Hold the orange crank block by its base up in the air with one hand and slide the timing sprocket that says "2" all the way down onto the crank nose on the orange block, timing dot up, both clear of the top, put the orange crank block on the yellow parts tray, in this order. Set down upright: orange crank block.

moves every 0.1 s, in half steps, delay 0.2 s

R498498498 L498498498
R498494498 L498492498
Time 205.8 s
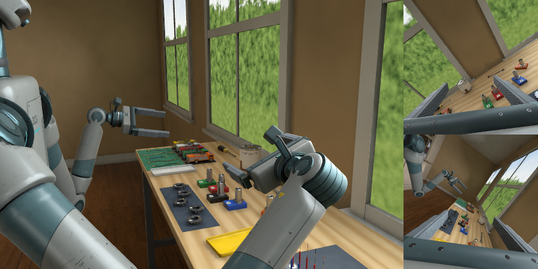C511 R530551448472508596586459529128e488599358 L464559589594519529519542411128e373623544

R498482498e502482502 L498480498e502484500
R498464500e500464502 L498464500e502466500
R498444500e502448502 L498446500e502448502
R496430498e506438502 L496432500e506438510
R498432498e506438502 L496432498e506438508
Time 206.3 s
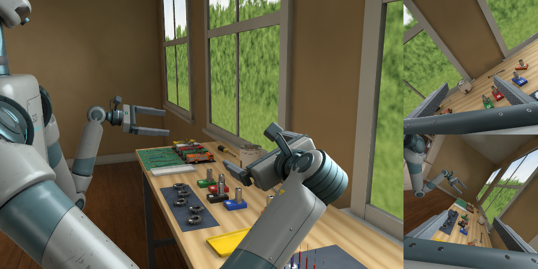C511 R530547448472508596587459529128e488595358 L464556589594519529519542411128e374618545

R498434498e504438502 L498434498e506438508
R498440498e502440502 L498438498e504442502
R498440498e500442502 L498440498e502442500
R498440498e500442502 L498440498e502442500
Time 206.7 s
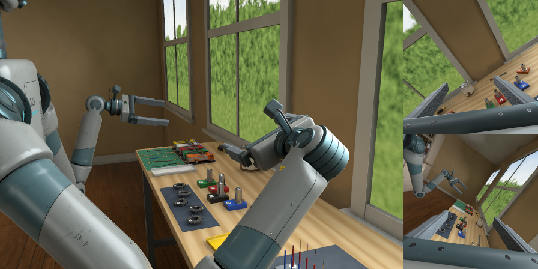C511 R530537448472508596586459529128e489585358 L464546589594519529519542411128e374609546

R498444500e500444502 L498444498e500444496
R498454500e496448500 L498454500e498450486
R498470500e494464500 L498470500e498466486
hold
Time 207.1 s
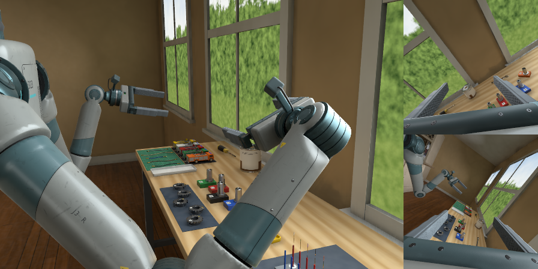C511 R530528448472508596586459529128e489577358 L464537589594519529519542411128e374600546

hold
R498496498
hold
hold
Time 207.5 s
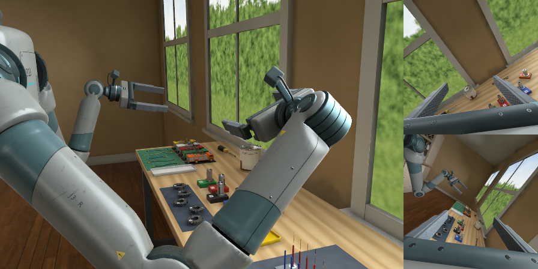C511 R530526448472508596587459529128e488574358 L464534589594519529519542411128e373598544

hold
Re502492488
Re504478458
Re508462430
Re510450412
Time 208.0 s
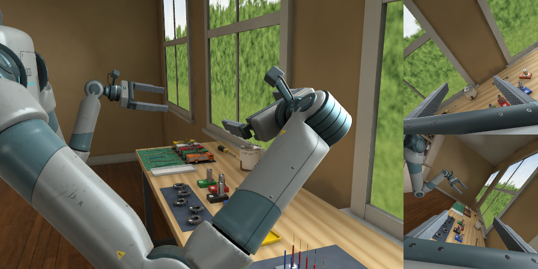C511 R530526448472508596586459529128e488573356 L464534589594519529519542411128e373598544

Re509442408
R498498498e510436412
Re510432418
Re510428424
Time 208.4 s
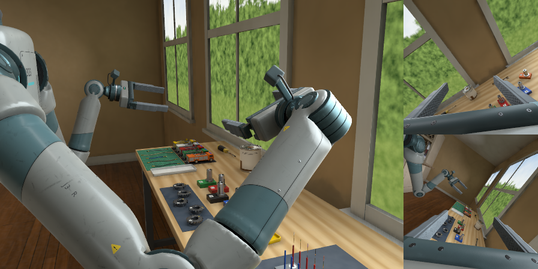C511 R530526448472508596586459529128e490565342 L464534589594519529519542411128e373598544

Re510426430
Re512426440
Re512426446
Re512426452
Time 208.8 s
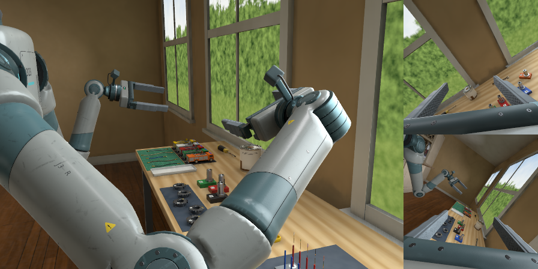C511 R530526448472508596586459529128e491554330 L464534589594519529519542411128e373598544

Re512426458
Re510426462
Re510432470
hold
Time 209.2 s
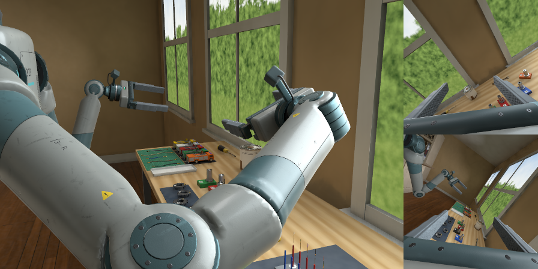C511 R530526448472508596586459529128e493542323 L464534589594519529519542411128e374598544

hold
hold
hold
hold
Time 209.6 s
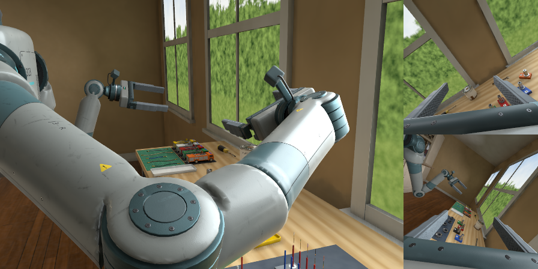C511 R530526448472508596587459529128e493536320 L464534589594519529519542411128e373598544

R500510510498506500500 L498508502498504502500
R504524522494512502500 L498522506494510504500
R510552546490520506500 L498546514490518506500
R514574568486528508500 L500568520486524508500
R518594586484532510500e516504524 L500586526486528510500
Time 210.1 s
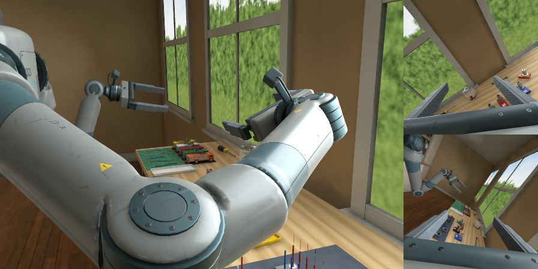C511 R531528449476509597588460526128e493537320 L464536589594521526516541410128e371597545

R521604596482536510500 L500594530486528512500
R523608598482538512500 L498598530486528514500
R521608596484536512489 L498596530486528514490
R518594582486532510500 L496586526488524512500
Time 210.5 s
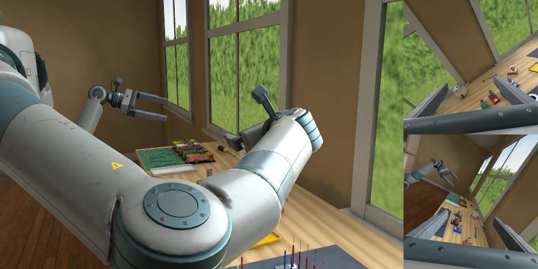C511 R534543463491517598593467514128e496537325 L465549593596527510500535406128e365596546

R514578568490526508500 L496570522490520510500
R510564558490522508500 L496558518492518510500
R508556552492520508489 L498552514494516510490
R506548544494518506500 L498546512494514508500
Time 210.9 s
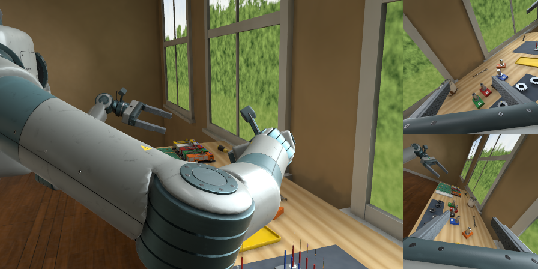C511 R537558476506524597596473500117e503533332 L465563598594534496486528405118e362594549

R506544538494516506500 L498540512496512506500
R508540530494514506500 L496538512496510506500
R510540526492514506500 L498534510496510506500
R510542526492514506500e530448574 L498534510496510508500
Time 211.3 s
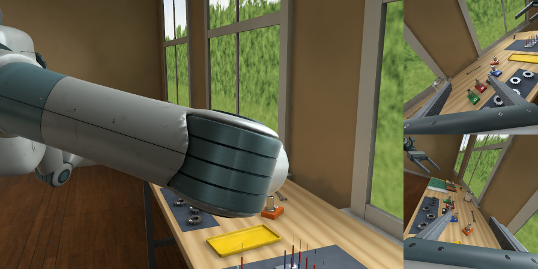C511 R538565484514527595597477492106e512516343 L464570600592537487477524406108e361592552

R512552540492518506488e531462592 L498544512496514508489
R516574558490524510500e533472626 L498564518494520512500
R520594576490530512489e533478660 L498582522492524516487
R522608588488534516500e525500674 L498594526492528518500
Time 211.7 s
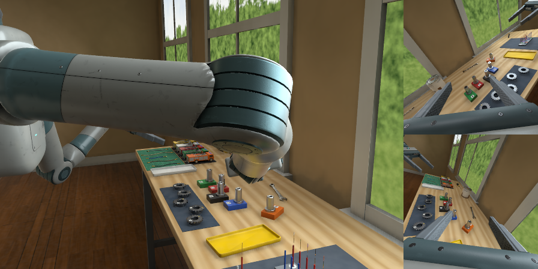C511 R540573489521531593597480485094e516508356 L464577602589540480470521407097e361590555

R525612592488538516489e513524670 L498600524492528518490e530464550
R523612590488538518500e501550658 L500602520494530518500e538460548
R522614586490538518500e489570646 L504602510496528520500e546460546
R524618584492538520500e479576642 L508602500496528520500
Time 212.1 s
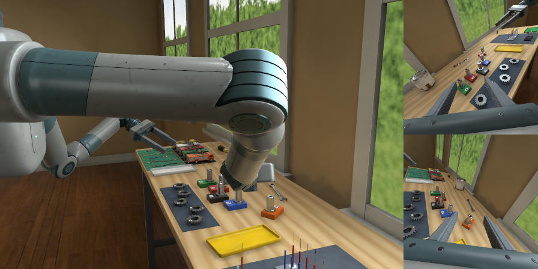C511 R543589503534538586594487469072e519511382 L465592606581547465455514412077e365585563

R528614578492538520500e471578636 L512598490496528522500
R530606570494536520500e465580620 L516588482498528520500
R528588554494532518500e465576592 L514570478500526518500
R520566536496526514500e470560568 L510550480500520514500
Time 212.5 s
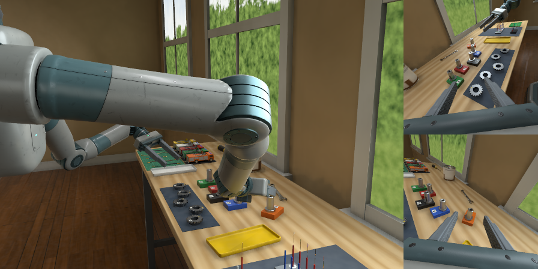C511 R548607516545546576587494452072e516522402 L467608606570553452440506420077e373580569

R512542518498518510500e478540546 L506528484500512510500
R506522508e486522528 L502514488
Re492510516
L500500496
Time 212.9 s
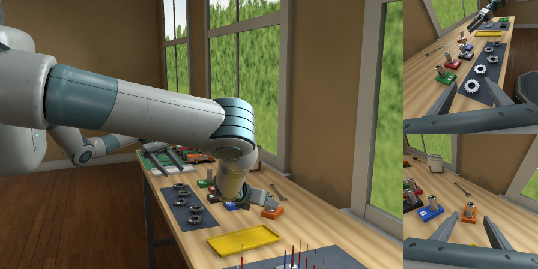C511 R552618523551551569580499441072e512530410 L468616604560558445432500427077e378578571

R498500498
hold
hold
hold
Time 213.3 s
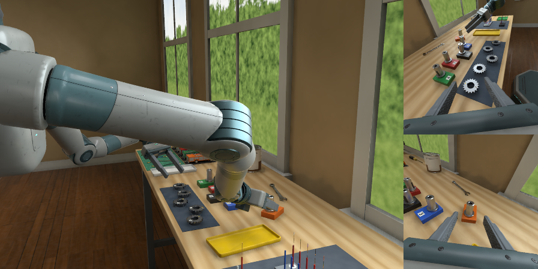C511 R552619523552552568580500439072e512530411 L469617604559558444432500427077e379578572

hold
R498496496 L498494494
R498496494
hold
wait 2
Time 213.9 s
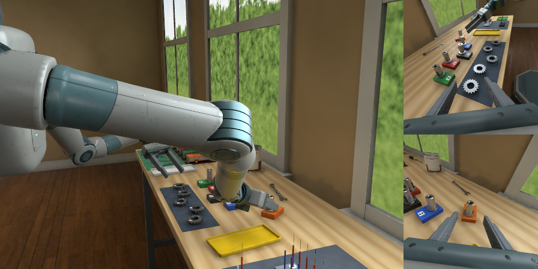C511 R552619523552552568580500439072e512530410 L469617603559558444432500427077e378578571

R504516508 L508516490
R512532520 L518534484
R516548528 L526550478
R520550530 L528552476
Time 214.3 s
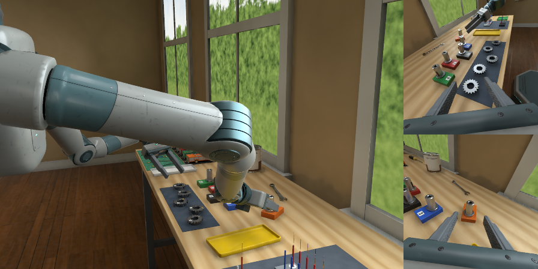C511 R553621524552552568580500440072e511532412 L470619602559558444432500427077e379579571

R516542524 L522544480502502500500
R512530516 L516532482
R506518508 L508518488
R502510504 L504510492
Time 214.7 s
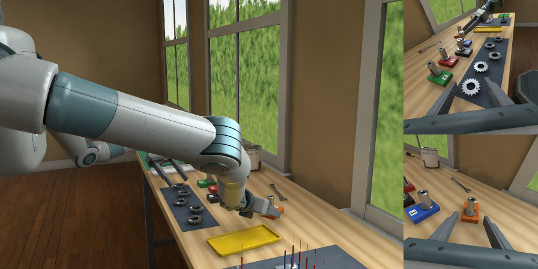C511 R556628528552552568580500440072e507539417 L474626600559558444431500428077e383580569

hold
hold
L500498498
R498498498500500500460 L500496498500500500460
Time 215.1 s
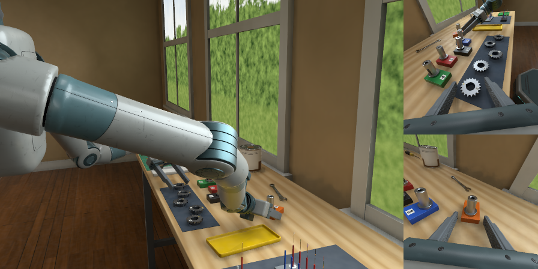C511 R556630529552552568580500440072e505541418 L474628599559558444431500428077e383581568

R498498498500500500460 L500496498500500500460
R498498496500500500460 L498496498500500500460
R500498496500500498460 L498498498500500500490
R500498496500500498490 L498498498500498500490
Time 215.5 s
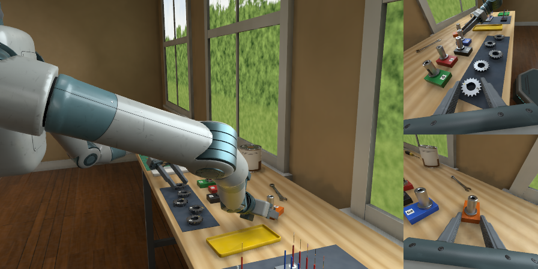C511 R556630529552552568580500440051e505541418 L475628599559558444431500428057e384581568

R500498496500500500490 L498498498500500500490
R500498496500500500490
hold
hold
hold
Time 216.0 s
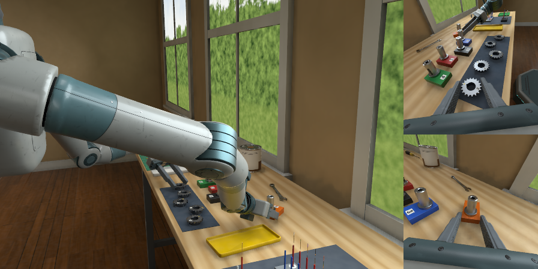C511 R556630529552552568580500440052e505541418 L475628599559558444431500428057e384580568

hold
R500490496 L498488498
R498478496 L498476496
R496458498 L500450496
R486434500502502498500 L502426490500498500500
R460420496502506498500 L508402474500496500500
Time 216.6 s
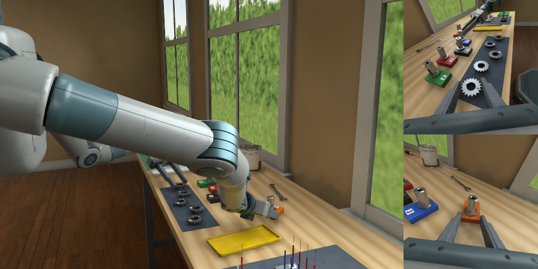C511 R556628529552552568580500439052e507539418 L475626599559559444431500428057e383581568

R432414492502510498500e522430500 L516388454500494498500
R402424491502514498500e514440508 L528388428500492498500
R380440489502516500500e506456514 L539394406498490498500
R364456487502516500500e496480524 L547410388498490498500
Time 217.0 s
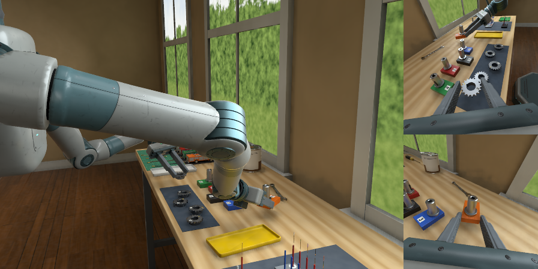C511 R548616528555552565577499436052e510528417 L477610594560559446433500425057e379582567

R358466487502516500500e488498532 L551422376498490498500
R354472487502516500500e482508540 L553430372498490498500
R356474487502518500500 L553434370498490498500
R362478489502516498500 L555434370498490498500
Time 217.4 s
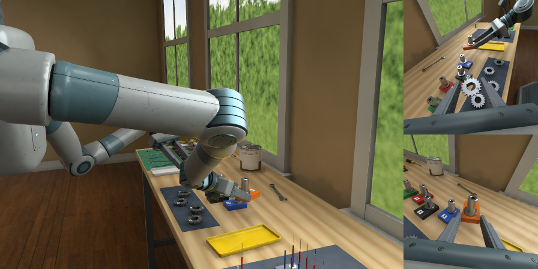C511 R527611526561552560570500429052e509525421 L485598576563559450438500422057e380588560

R378480489502516498500 L555436370500490498500
R404484491502512498500 L555440368500490498500
R432486492502510500500 L555446366500490498500e556528444
R460490496 L557458364498490498500
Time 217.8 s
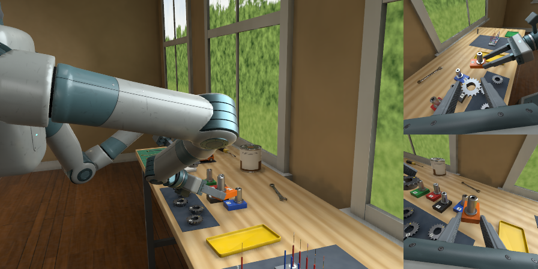C511 R508608524566552554564500423052e505529428 L494588556566559454443500418057e385592553

R478492498 L555470368498490500500
L549488380498490500500
R494494498502500498500 L541500400500492498500
L530506424500494498500
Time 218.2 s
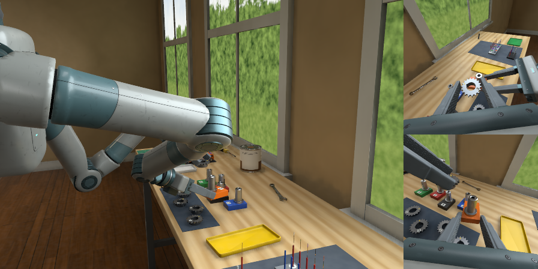C511 R504607524567552553562500421052e504530430 L503584536569559458447500415057e394597543

L520506448
L510504470
L504500484
hold
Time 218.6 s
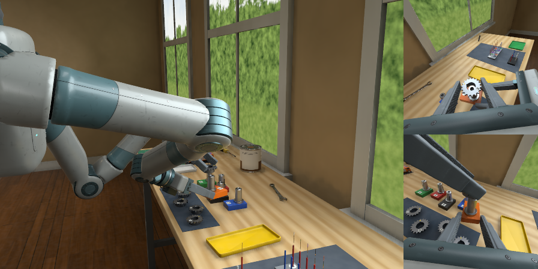C511 R503607524567552553562500421052e504531431 L507585527570558459450500414057e396599536

hold
hold
R500496498504500494500 L498498496502500498500
R502496500506500492500 L498498496504500496500
R504498502510500486500 L498498496508500490500
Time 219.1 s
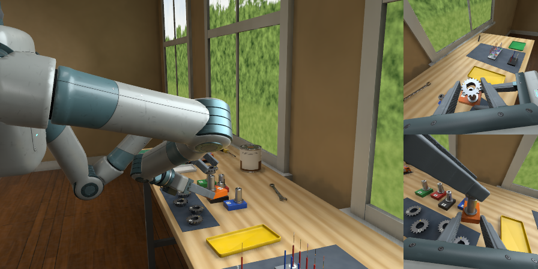C511 R503607524567552553562500421052e503531431 L508585526570558459450500414057e396599536

R506498506514500482500 L496498496510500486500
R508500506518500478500e484546498 L496500496514500482500
R508498506520500476500e482562488 L496500496514500482500
R510496506520500476500e482568482 L498498496514500482500
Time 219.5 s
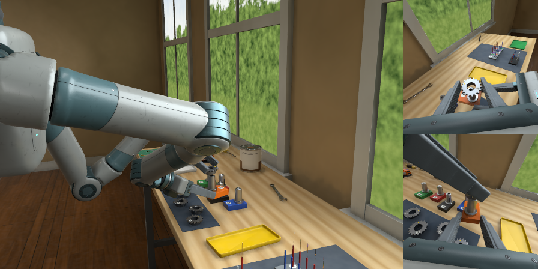C511 R504608525571545555562500421052e502535431 L508585526573556462450506414057e393601534

R508498504518500478500e482564482 L498498494514500484500
R506498502514500482500e484552484 L498498496512500486500
R504496502510500488500e488540486 L498498496508500490500
R502496500506500492500
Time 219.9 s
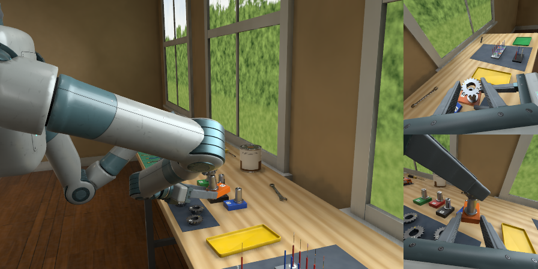C511 R506608526575530559562500421052e499545429 L507586526578552466451517415057e389602531

hold
hold
R498494498
hold
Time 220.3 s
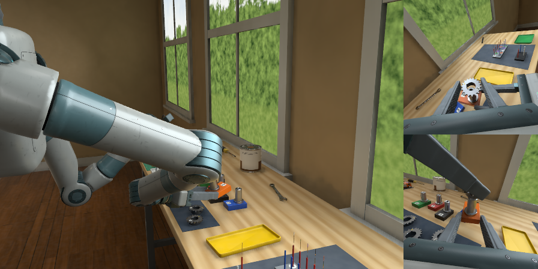C511 R507608527576526559562500421052e498547428 L507586526580550467452521415057e388603531

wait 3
R498494498
hold
hold
L502500500500500502500
L504504502498500504500
L506506504496500504500
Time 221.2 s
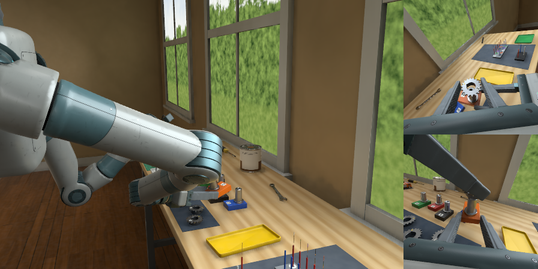C511 R507608527576526560562500421052e498547428 L507586526580551467452521415057e388603531

hold
L502502502498500502500
hold
hold
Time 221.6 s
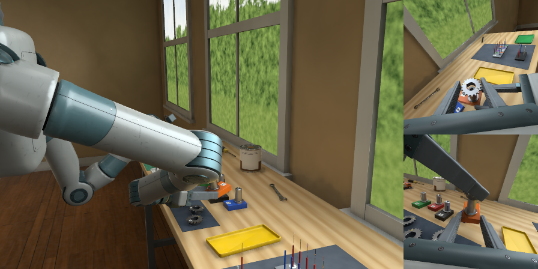C511 R507608527576526560562500421052e498547428 L509587526579552466451519415057e389603531

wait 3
L498498496
L496498496
L496500496500502498500
L498504496
L500508498
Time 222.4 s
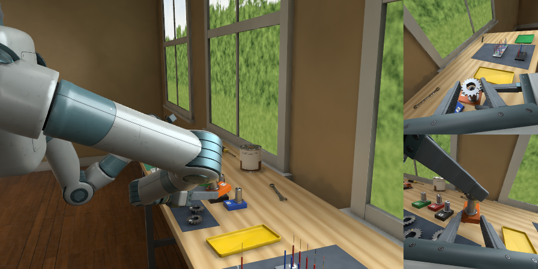C511 R507608527576526560562500421052e498547428 L509587527578552466451518415057e389602531

L500510498500500500500
L500510500
L500512498
L500512498
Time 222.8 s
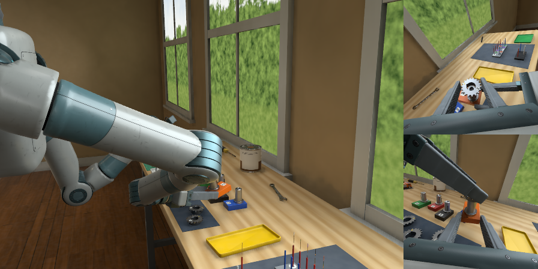C511 R507608527576526559562500421052e498547428 L509589527579551465451519415057e388603531

L500512498
L500512498
L500512498
L500512500
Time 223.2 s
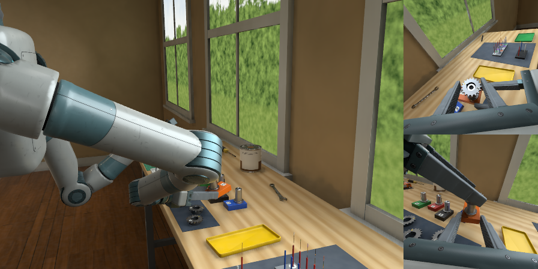C511 R507608527576526560562500421052e498547428 L509591527579551466451518415057e387603530

L500512500
L500512500
L500512498
L500512498
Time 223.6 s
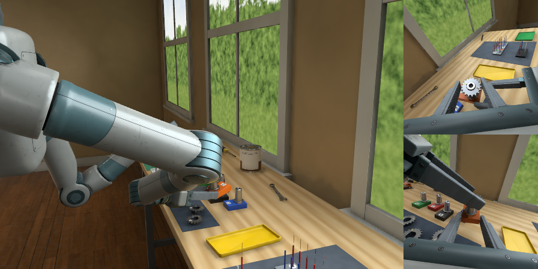C511 R506608527576526560562500421052e498547428 L509594527579551465451518415057e387603530

L500512498
L500512498
L500514498
L500512498
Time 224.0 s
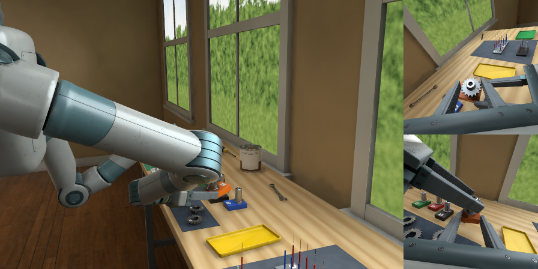C511 R506608527576526560562500421052e498547428 L510596528579551466451518415057e386604529

L500512498
L500510498
L500508498
hold
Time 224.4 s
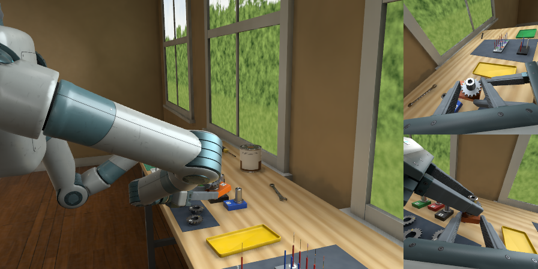C511 R506608527576526559562500421052e498547428 L510599528579551466451519415057e385604528

hold
hold
L498500498500500500510
L498500498500500500504
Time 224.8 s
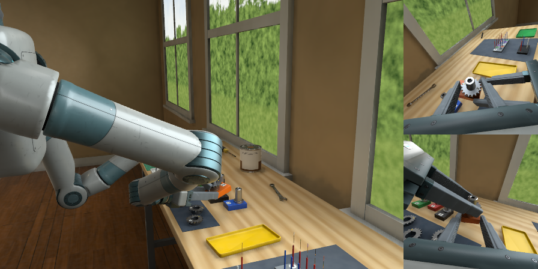C511 R507608527576526559562500421052e498547428 L510599528579551465451518415057e385604528

hold
hold
hold
hold
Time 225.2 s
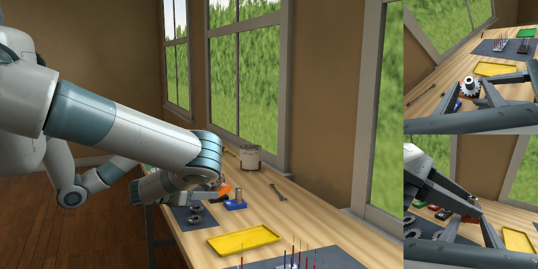C511 R507608527576526560562500421052e498547428 L510600528579551465451518415061e385604528

L498496498502500500460
L498496496502500500460
L498498496500500500490
L498498496500500500490
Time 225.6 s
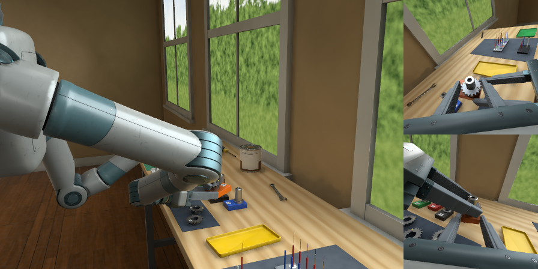C511 R506608527576526560562500421052e498547428 L510600528579552466451519415057e385604528

R500494496 L500498494500502500490
R502494492500502500500 L502498490500502502500
R506496482500504500500 L508500480498504502500
R510496470498506502500 L514500470498506504500
R516498456498508502500 L520502454496508504500
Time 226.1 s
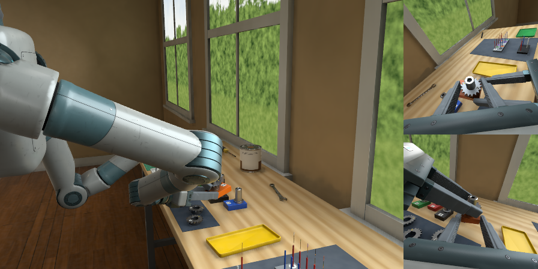C511 R507608526576526559561500421052e498547427 L511600528578552465450518415057e386604528

R522498442498508502500 L524502442496510506500
R526500432498508504500 L528504430496510506500
R530500426498508504500 L532504426496510504500
R530502424498508504500 L532506422496508504500
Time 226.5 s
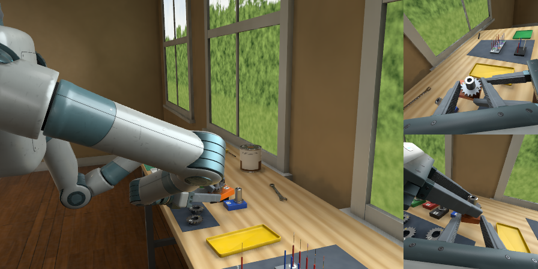C511 R510609520578529555558500418052e501547422 L514600521575553461446515417057e391604526

R530502424498508504500 L532506422496508504500
R530502424498510504500e524488448 L532506422496510506500
R532504422496510504500 L534508420496510506500
R532506424496510504500 L532512422496510506500
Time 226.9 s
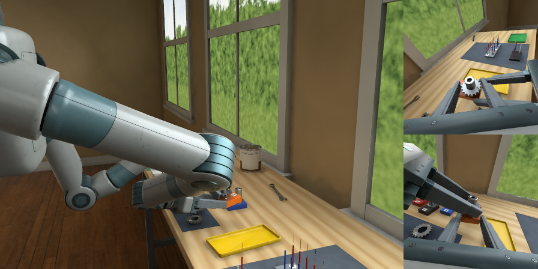C511 R515610508579533551554500416052e505546413 L519602509572554456442512419057e397604522

R532512424498508504500 L532516422498510504500
R528518426498508504500 L530522424498510504500
R528526430498508504500 L528530426498510504500
R522534440498510504500 L524538438498508506500
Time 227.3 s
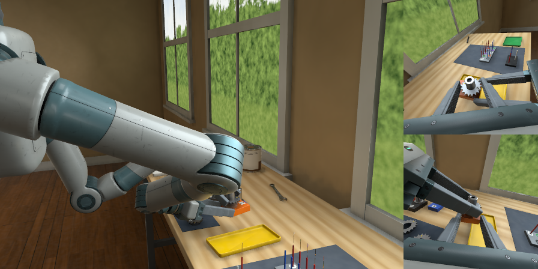C511 R520612496581536546550500413052e508545404 L525604498568556452438508422057e404603516

R516542454498510504500 L518546452496508506500
R510542470498508504500 L512548468496508506500
R504540484498508504500 L506544482496510504500
R500530492498508502500e490514508 L502536490498508504500
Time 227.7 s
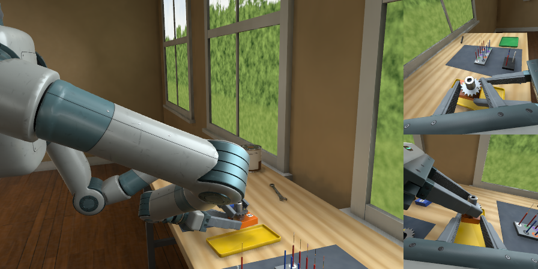C511 R523618487582540542545500411052e508548399 L529610488563557448434505425057e407603513

R498522496498506502500 L500526494500506504500
L498516496500504502500
R498504498 L498508496
hold
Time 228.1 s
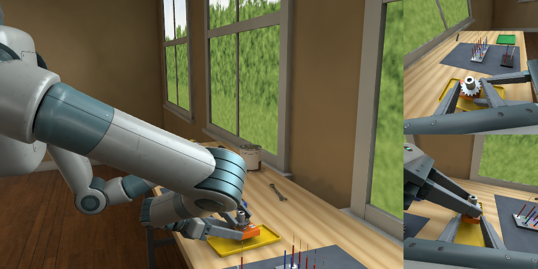C511 R524624486582542538541500409052e506550400 L530616487560558444431502428057e408602513

hold
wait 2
R498498502 L498502500
R498500504 L498506502
R498504504 L498508504
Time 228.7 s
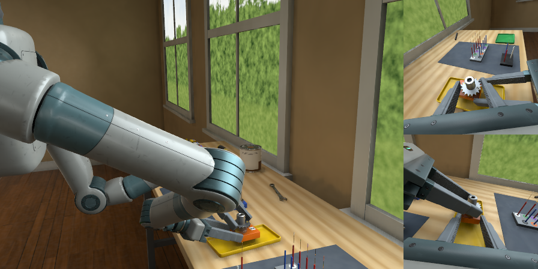C511 R524624486582543537541500409052e506550400 L530617487559558444430501428057e408602513

R498506504 L498510504
R498508504 L498512502
R498510502 L496514500
R498508500 L496514498
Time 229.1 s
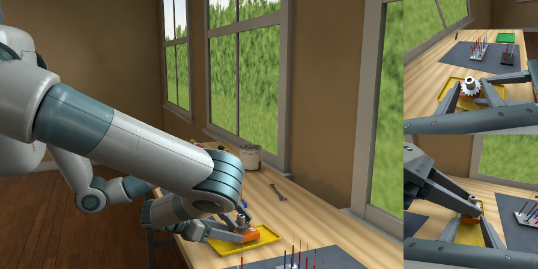C511 R524626486582543537541500409052e506551401 L530618487559558444430501428057e408602513

R498508500 L498512498
R498504500 L498508498
R498502500 L498506498
hold
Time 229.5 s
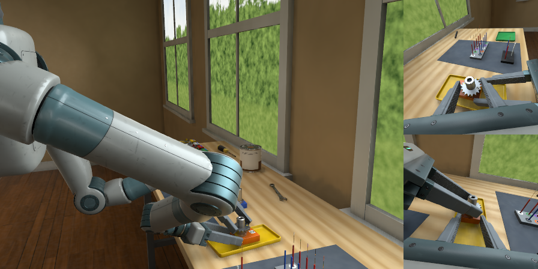C511 R524628487582543537541500409052e505553401 L530621488559558444430501428057e408603513

hold
hold
L498504498500500500510
L498502498500500500509
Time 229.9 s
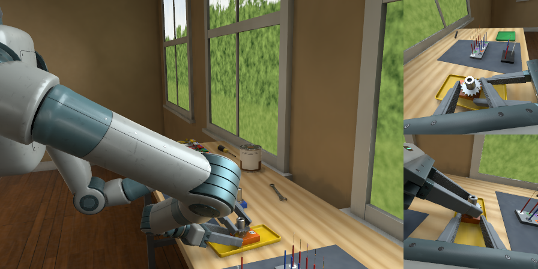C511 R524628487583542537541500409052e504553401 L529621488559557444430502428057e407603513

hold
hold
R498500500500500502510 L496492502
R498500500500500502508 L490486508
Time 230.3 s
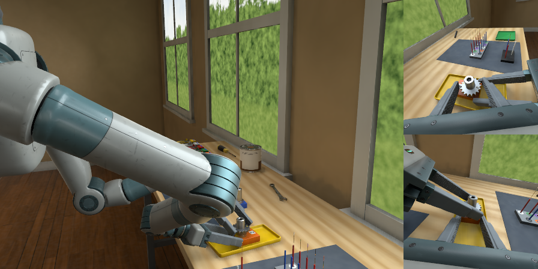C511 R524628487583542537541500409052e505553401 L529621487559557444430501428066e407603513

L480472518
L468454528
R494496496 L458436536500500500514
R486490492 L454424540
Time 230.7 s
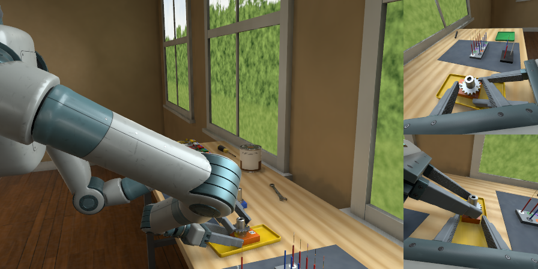C511 R524629487582543537541500409060e505553401 L527618490559557444430502428066e406603515

R472476486500500500504 L456414540500500500520
R456460478 L460408536
R446442474500500500526 L464404532
R442426472e514478496 L466406530
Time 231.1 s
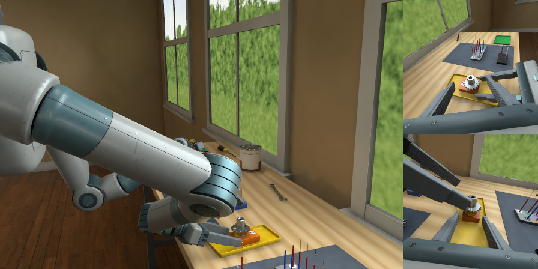C511 R521626485582543537541500409064e505553400 L520606496560557444431502428090e404602520

R444416472 L470416524
R448412474 L476434518
R456420478 L484456512
R466436484 L490476504
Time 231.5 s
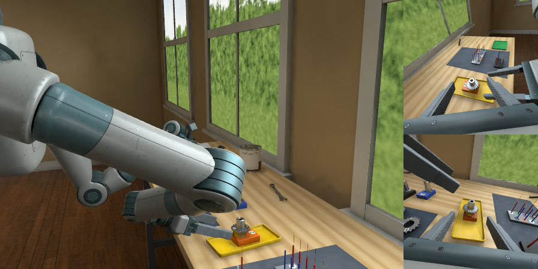C511 R512614481582543537541500409090e507549399 L516593501560558444431502428090e406601526

R476458490
R488476494
R494488496500500498500
hold
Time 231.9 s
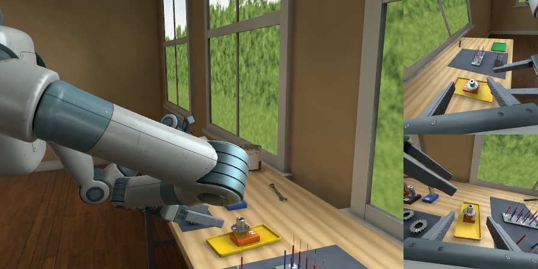C511 R508606479582543537541500409090e508547399 L515590501559558444430502428090e406600527

hold
hold
hold
hold
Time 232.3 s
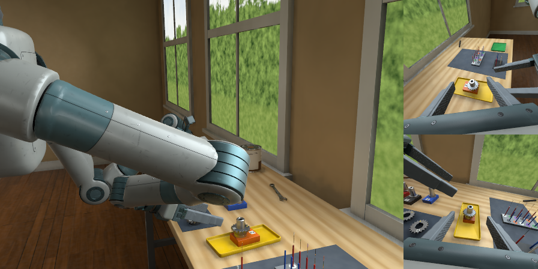C511 R507606479582543537542500409090e508547399 L515590501559557444430502428090e406600527

R498500500
L498498500
hold
hold
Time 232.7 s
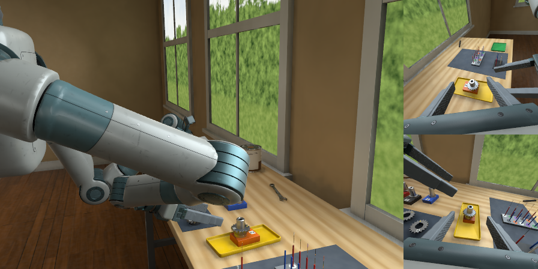C511 R507606479582543537541500409090e508547399 L515590501559557444430502428090e406600527

hold
hold
hold
hold
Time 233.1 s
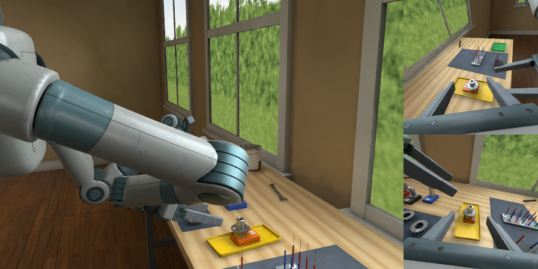C511 R507606479582543537541500409090e508547399 L515590501559557444430502428090e406600527

done
